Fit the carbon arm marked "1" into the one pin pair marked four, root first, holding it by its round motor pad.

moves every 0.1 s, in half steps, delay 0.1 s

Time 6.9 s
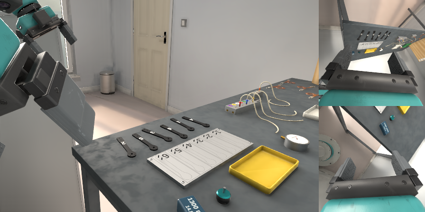C520 R475531293536583543592461497094 L431522413557582504553459574094

hold
L517498507505504495500
L542494520515510490496
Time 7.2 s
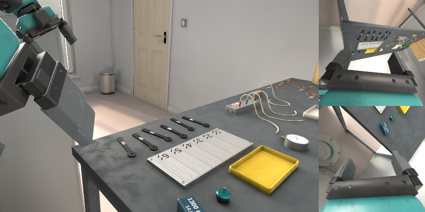C520 R475531293536583543592461497094 L431522414558582504553459574094

L574488533527518485500
L597482538537524479496
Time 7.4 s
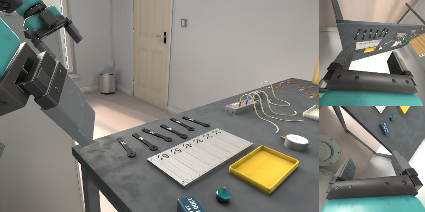C520 R475531293536583542592461497094 L440521417563577508555448565090

L612480536542528475500
L618478531543532473495
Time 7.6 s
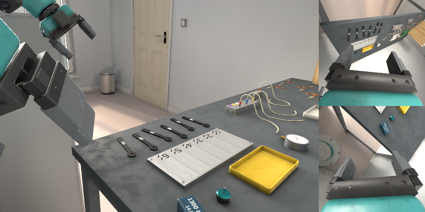C520 R475531293536583542592461497094 L452519421571569513556434550086

L620478523543534473500
L618478517543536473496
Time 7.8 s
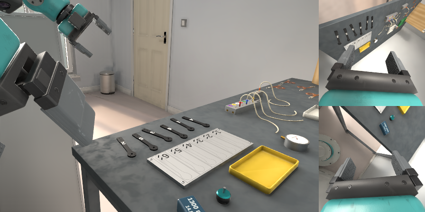C520 R475531293536583542592461497094 L465517424579560513554422531081

L615480505541538472500
L613484499541540472496
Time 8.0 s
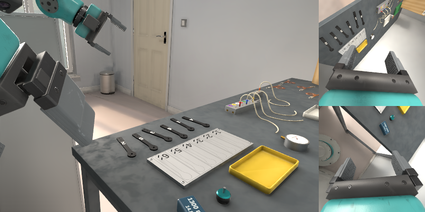C520 R475531293536583542592461497094 L477515424586549510548413511077

L607488491540542476500
L602494483539542478496
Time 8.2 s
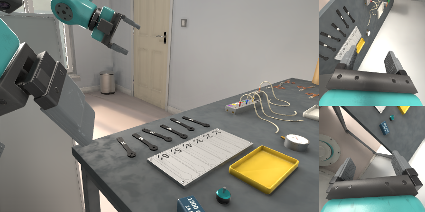C520 R475531293536583542592461497094 L486514424591542505542409496073

L594500475537544479500
L590508469538546482496
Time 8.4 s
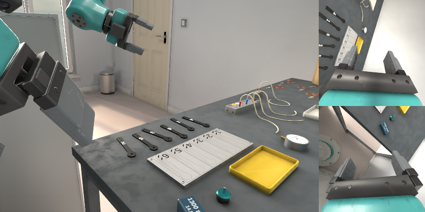C520 R475531293536583542592461497094 L497513422594535496533409477069

L581514465538546484500
L574524465539546486495
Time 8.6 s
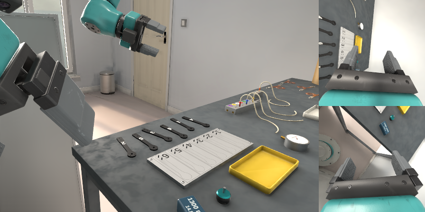C520 R475531293536583542592461497094 L508515417594530481519413455065

L567532463538546490500
L558540462538546492496
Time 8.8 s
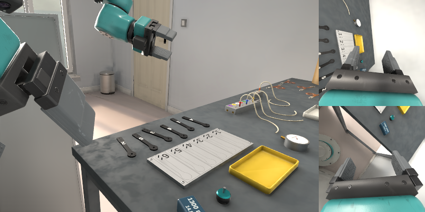C520 R475531293536583542592461497094 L515518413591529469506420441060

L552550465538546496500
L546558469542546499496
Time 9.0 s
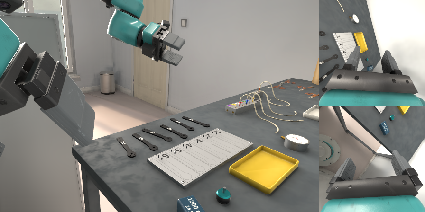C520 R475531293536583542592461497094 L521524409585533458493429430056

L539564473543544502500
L532570482542542506496
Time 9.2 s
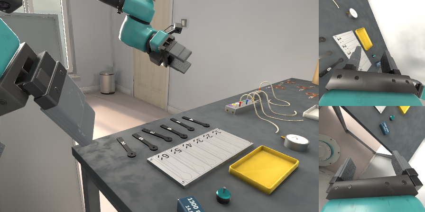C520 R475531293536583542592461497094 L525531406577541451480442421052

L526572491541540509500
L519576497544540512496
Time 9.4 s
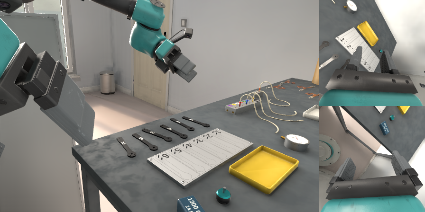C520 R475531293536583542592461497094 L528538405567551447470453417048

L514578508546538515500
L509580519547536517495
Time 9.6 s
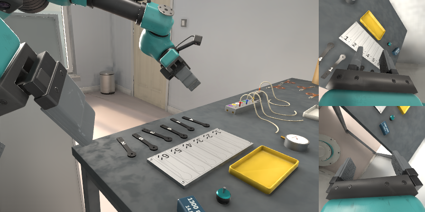C520 R475531293536583542592461497094 L530547406556564447459466415044

L502576530548532522500
L497572541549528524496
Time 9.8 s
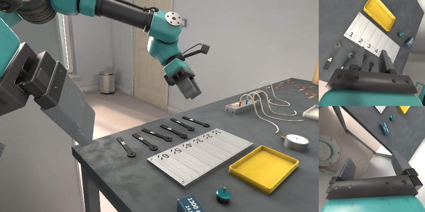C520 R475531293536583542592461497094 L530553408547574451452475416039

L490564551549524524500
L485558562551522527496
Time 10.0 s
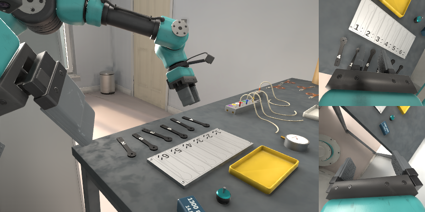C520 R475531293536583542592461497094 L530561413536585462446486417035

L483542560543516525500
L484528550532510519500
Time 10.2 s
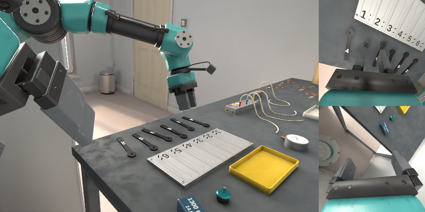C520 R475531293536583542592461497094 L527567421522595478439496420031

L489516532521504512500
L494506513
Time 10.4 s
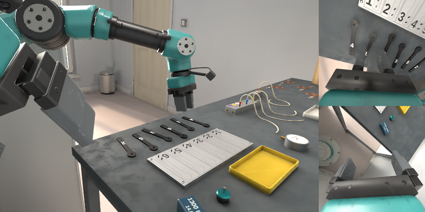C520 R475531293536583542592461497094 L526569425517598486438500422031

L499500502502500501500
hold
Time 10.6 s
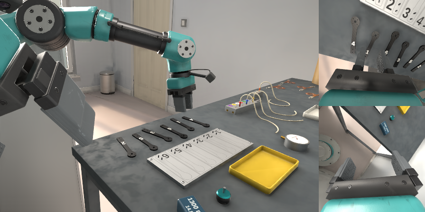C520 R475531293536583542592461497094 L526569425517598487438500422031

hold
L504502495498500499500
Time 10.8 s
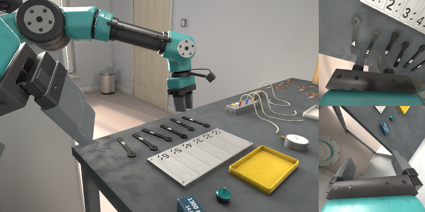C520 R475531293536583542592461497094 L526569425517598487438500422031

L512508487497500497500
L521516477494500492500
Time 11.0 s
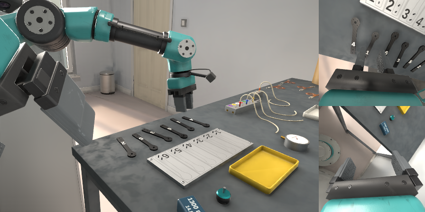C520 R475531293536583542592461497094 L527570424517597486438500422031

L530522469491500489500
L530530469489498487500
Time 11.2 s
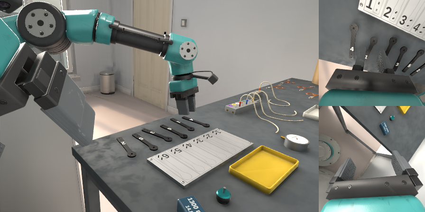C520 R475531293536583542592461497094 L530572421521596483438500422031

L527536472488498484500
L518534480491500487500
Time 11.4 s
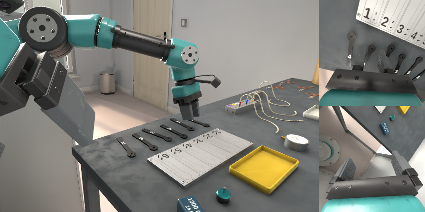C520 R475531293536583542592461497094 L533576418527594479439500421031

L509532490495500495500
L503518497499500498500
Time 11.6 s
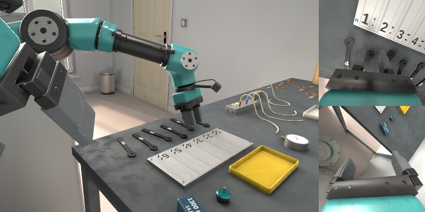C520 R475531293536583542592461497094 L534579416529593477438500421031

hold
hold
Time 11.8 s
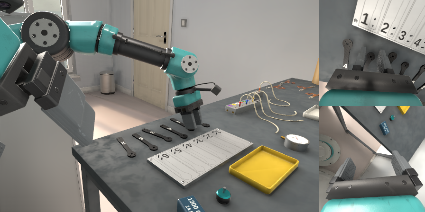C520 R475531293536583542592461497094 L534580416529593477438500421031

hold
L500504500
L502510501
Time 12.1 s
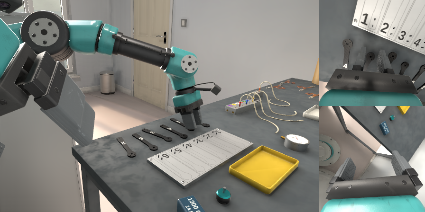C520 R475531293536583542592461497094 L534580416529593477438500421031

L502510501
L500508500
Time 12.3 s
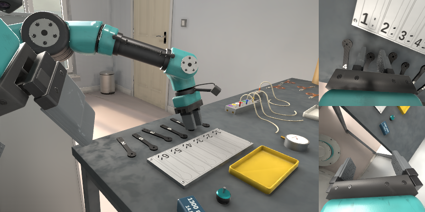C520 R475531293536583542592461497094 L535582416529593477438500421031

hold
hold
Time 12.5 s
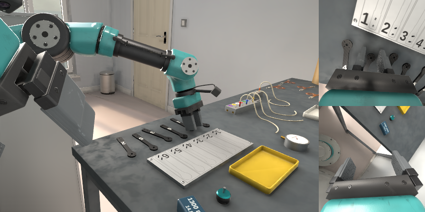C520 R475531293536583542592461497094 L534582416529593477438500421031

hold
L500502500500500500469
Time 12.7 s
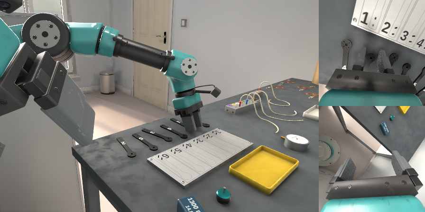C520 R475531293536583542592461497094 L534582416529593477438500421031

hold
hold
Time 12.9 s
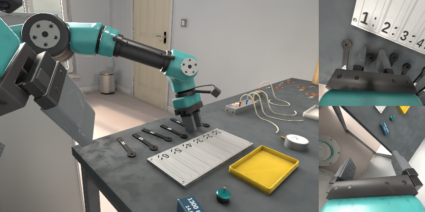C520 R475531293536583542592461497094 L534582416530593477438500421023

hold
L500498500
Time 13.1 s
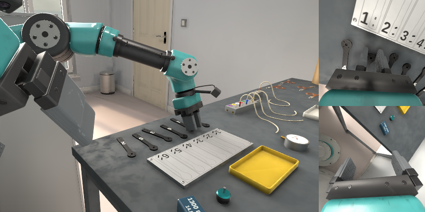C520 R475531293536583542592461497094 L534582416529593477438500421022

L500492500
L500482500
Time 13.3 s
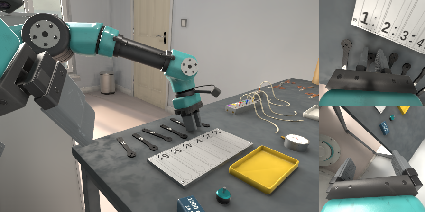C520 R475531293536583542592461497094 L534582416529593477438500421022

L500472500
L500468500
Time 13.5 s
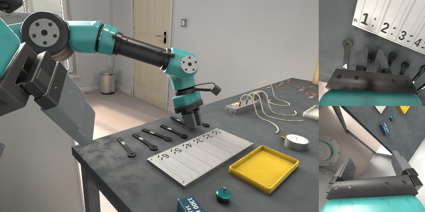C520 R475531293536583542592461497094 L534579416530593477438500421022

L500472500
L500482500
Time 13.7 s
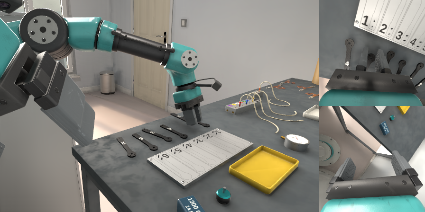C520 R475531293536583543592461497094 L534576416530593477438500421022

L500492500
hold
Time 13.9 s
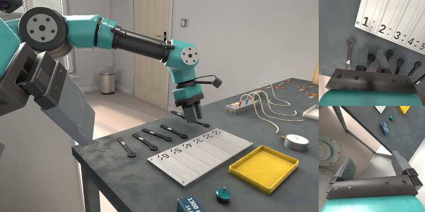C520 R475531293536583542592461497094 L534575416530593477438500421022

hold
L502490480
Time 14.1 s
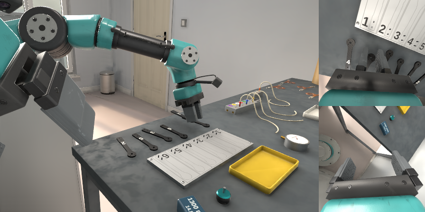C520 R475531293536583542592461497094 L534575416530593477438500421022

L504480455498498499500
L508472427499496498500
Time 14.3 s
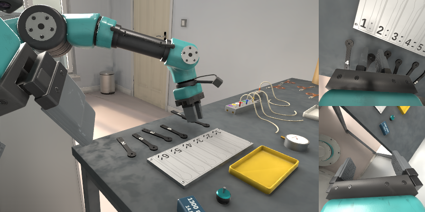C520 R475531293536583542592461497094 L535573413530593477438500421022

L510474412499496498500
L509480401498496499500
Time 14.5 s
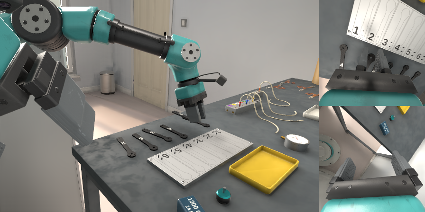C520 R475531293536583542592461497094 L536570402531592477440500420022

L509486401
L509492401498498499500
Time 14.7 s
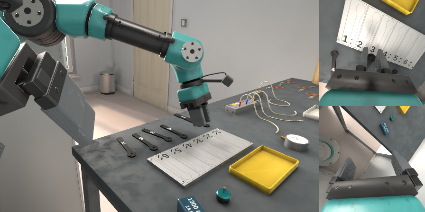C520 R475531293536583542592461497094 L536569394531592476441499419022

L511500401497496497500
L509510401497496497500
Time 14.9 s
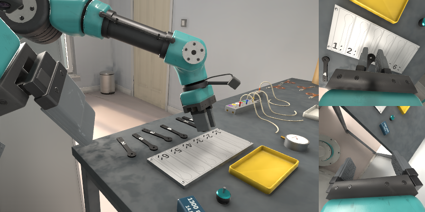C520 R475531293536583542592461497094 L538568383532592476442499419022

L510520407497496497500
L507528431
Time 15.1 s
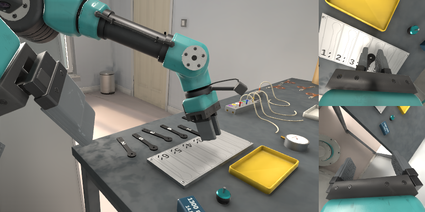C520 R475531293536583542592461497094 L539570370533591476443499418022

L504530464
L502522484
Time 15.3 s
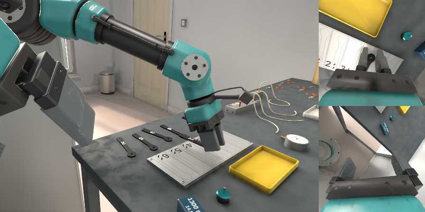C520 R475531293536583542592461497094 L539573366534591475444499417022

hold
hold
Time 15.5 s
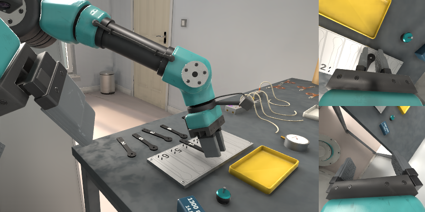C520 R475531293536583542592461497094 L540574365534591475444499417022

hold
L503506503
L505510504
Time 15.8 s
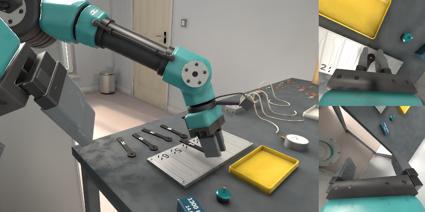C520 R475531293536583542592461497094 L540574365534591475444499417022

L505512504
L502508501
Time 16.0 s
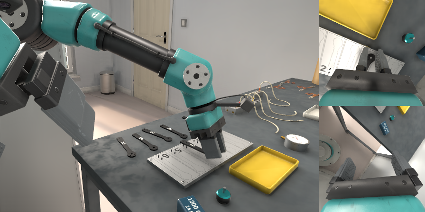C520 R475531293536583542592461497094 L540576366534591475444499417022

hold
L500500500
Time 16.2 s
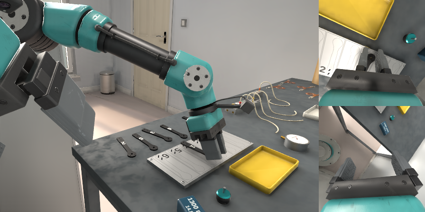C520 R475531293536583542592461497094 L540577366534591475444498417022

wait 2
L500504500
L500508500
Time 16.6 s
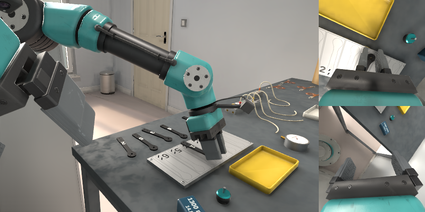C520 R475531293536583542592461497094 L540576366534591475444499417022

L500508500
L499504502
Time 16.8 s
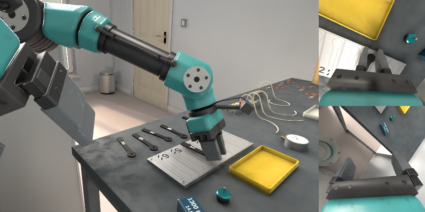C520 R475531293536583542592461497094 L540577366534591475444499417022

L500502500
hold
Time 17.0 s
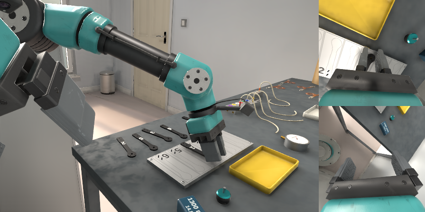C520 R475531293536583542592461497094 L540578366534591475444499417022

L500502500
L500504500
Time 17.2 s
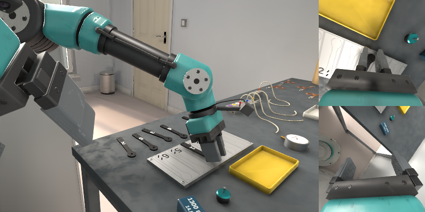C520 R475531293536583542592461497094 L540578366534591475444499417022

hold
hold
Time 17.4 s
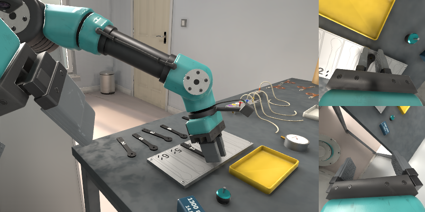C520 R475531293536583542592461497094 L540578366534591475444499417022

hold
L500502500
L500504500
L500506500
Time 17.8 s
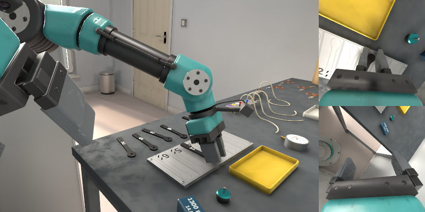C520 R475531293536583542592461497094 L540579366534591475444499417022

L500506500
L500506500
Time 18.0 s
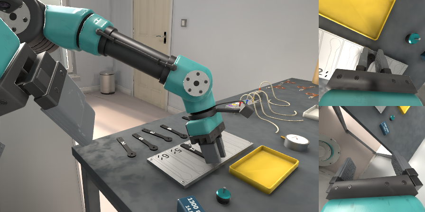C520 R475531293536583542592461497094 L540579366534591475444499417022

hold
hold
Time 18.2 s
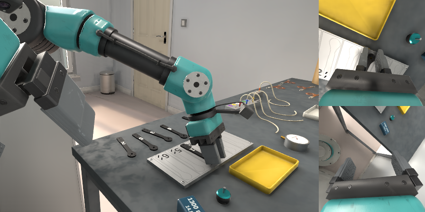C520 R475531293536583542592461497094 L540580366534591475444499417022

L500502500498500499511
hold
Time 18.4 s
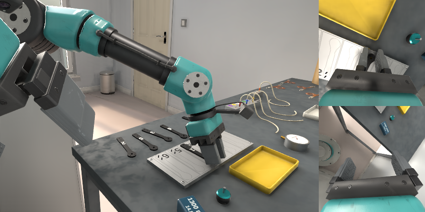C520 R475531293536583542592461497094 L540580366534591475444498417022

hold
hold
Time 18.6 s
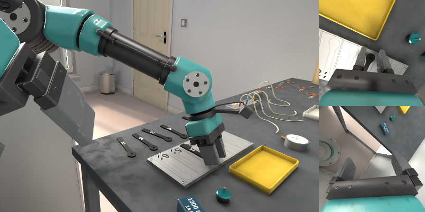C520 R475531293536583542592461497094 L540580365534591475444498417032

L502502501500500500505
L502494501
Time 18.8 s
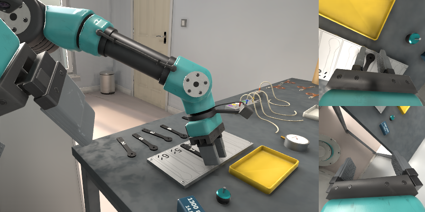C520 R475531293536583543592461497094 L540580365534591475444498417036

L500484500502500501506
L498466501504498499500
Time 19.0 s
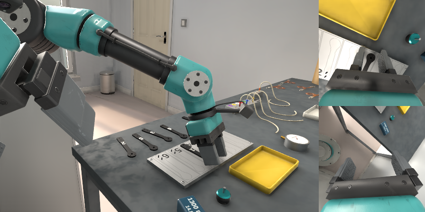C520 R475531293536583543592461497094 L540578366534591475444499417043

L492452506508498500506
L479438517513498499500
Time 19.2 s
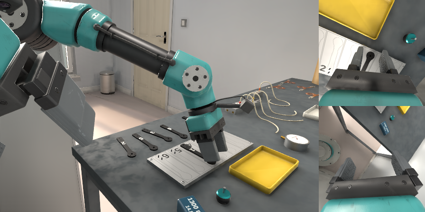C520 R475531293536583543592461497094 L540575366534591477445500417047

L462430525516498500505
L449430533516498500500
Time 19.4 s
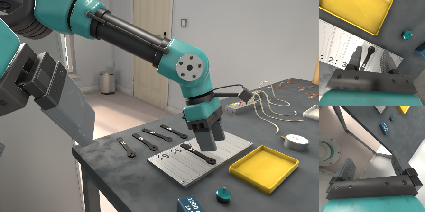C520 R475531293536583543592461497094 L536566369534593484445506417054

L444438536514498502506
L451458532510498501500
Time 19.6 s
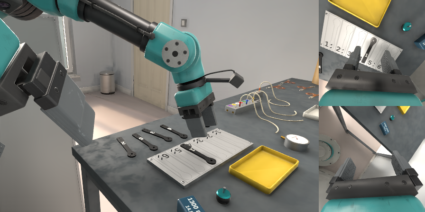C520 R475531293536583543592461497094 L531560372535593488446510417058

L464472523506498500500
L482488512
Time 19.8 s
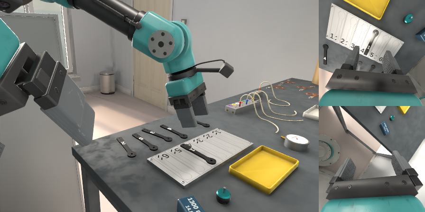C520 R475531293536583543592461497094 L526556375535593492446512416060

L495496505
hold
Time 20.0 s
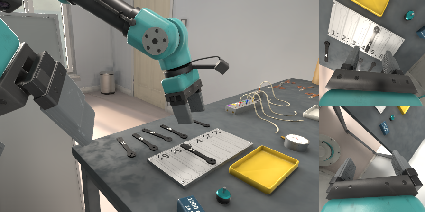C520 R475531293536583543592461497094 L525555376535594492447513416060

hold
hold
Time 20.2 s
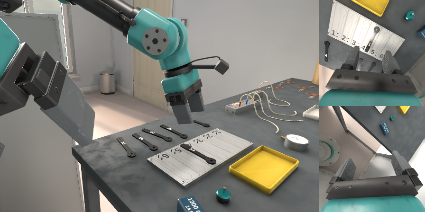C520 R475531293536583543592461497094 L525555376535594492447513416060

L500500500
hold
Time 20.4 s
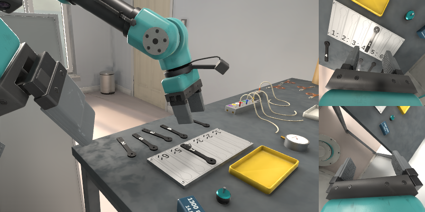C520 R475531293536583543592461497094 L525555376534594492447513416060

hold
hold
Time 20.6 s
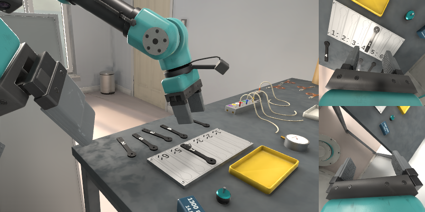C520 R475531293536583542592461497094 L525555376534594492447513416060

hold
hold
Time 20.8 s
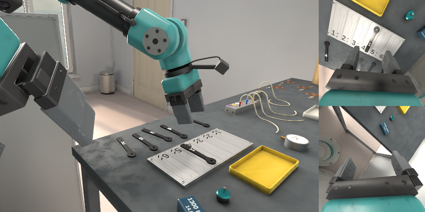C520 R475531293536583542592461497094 L525555376534594492447513416060

done
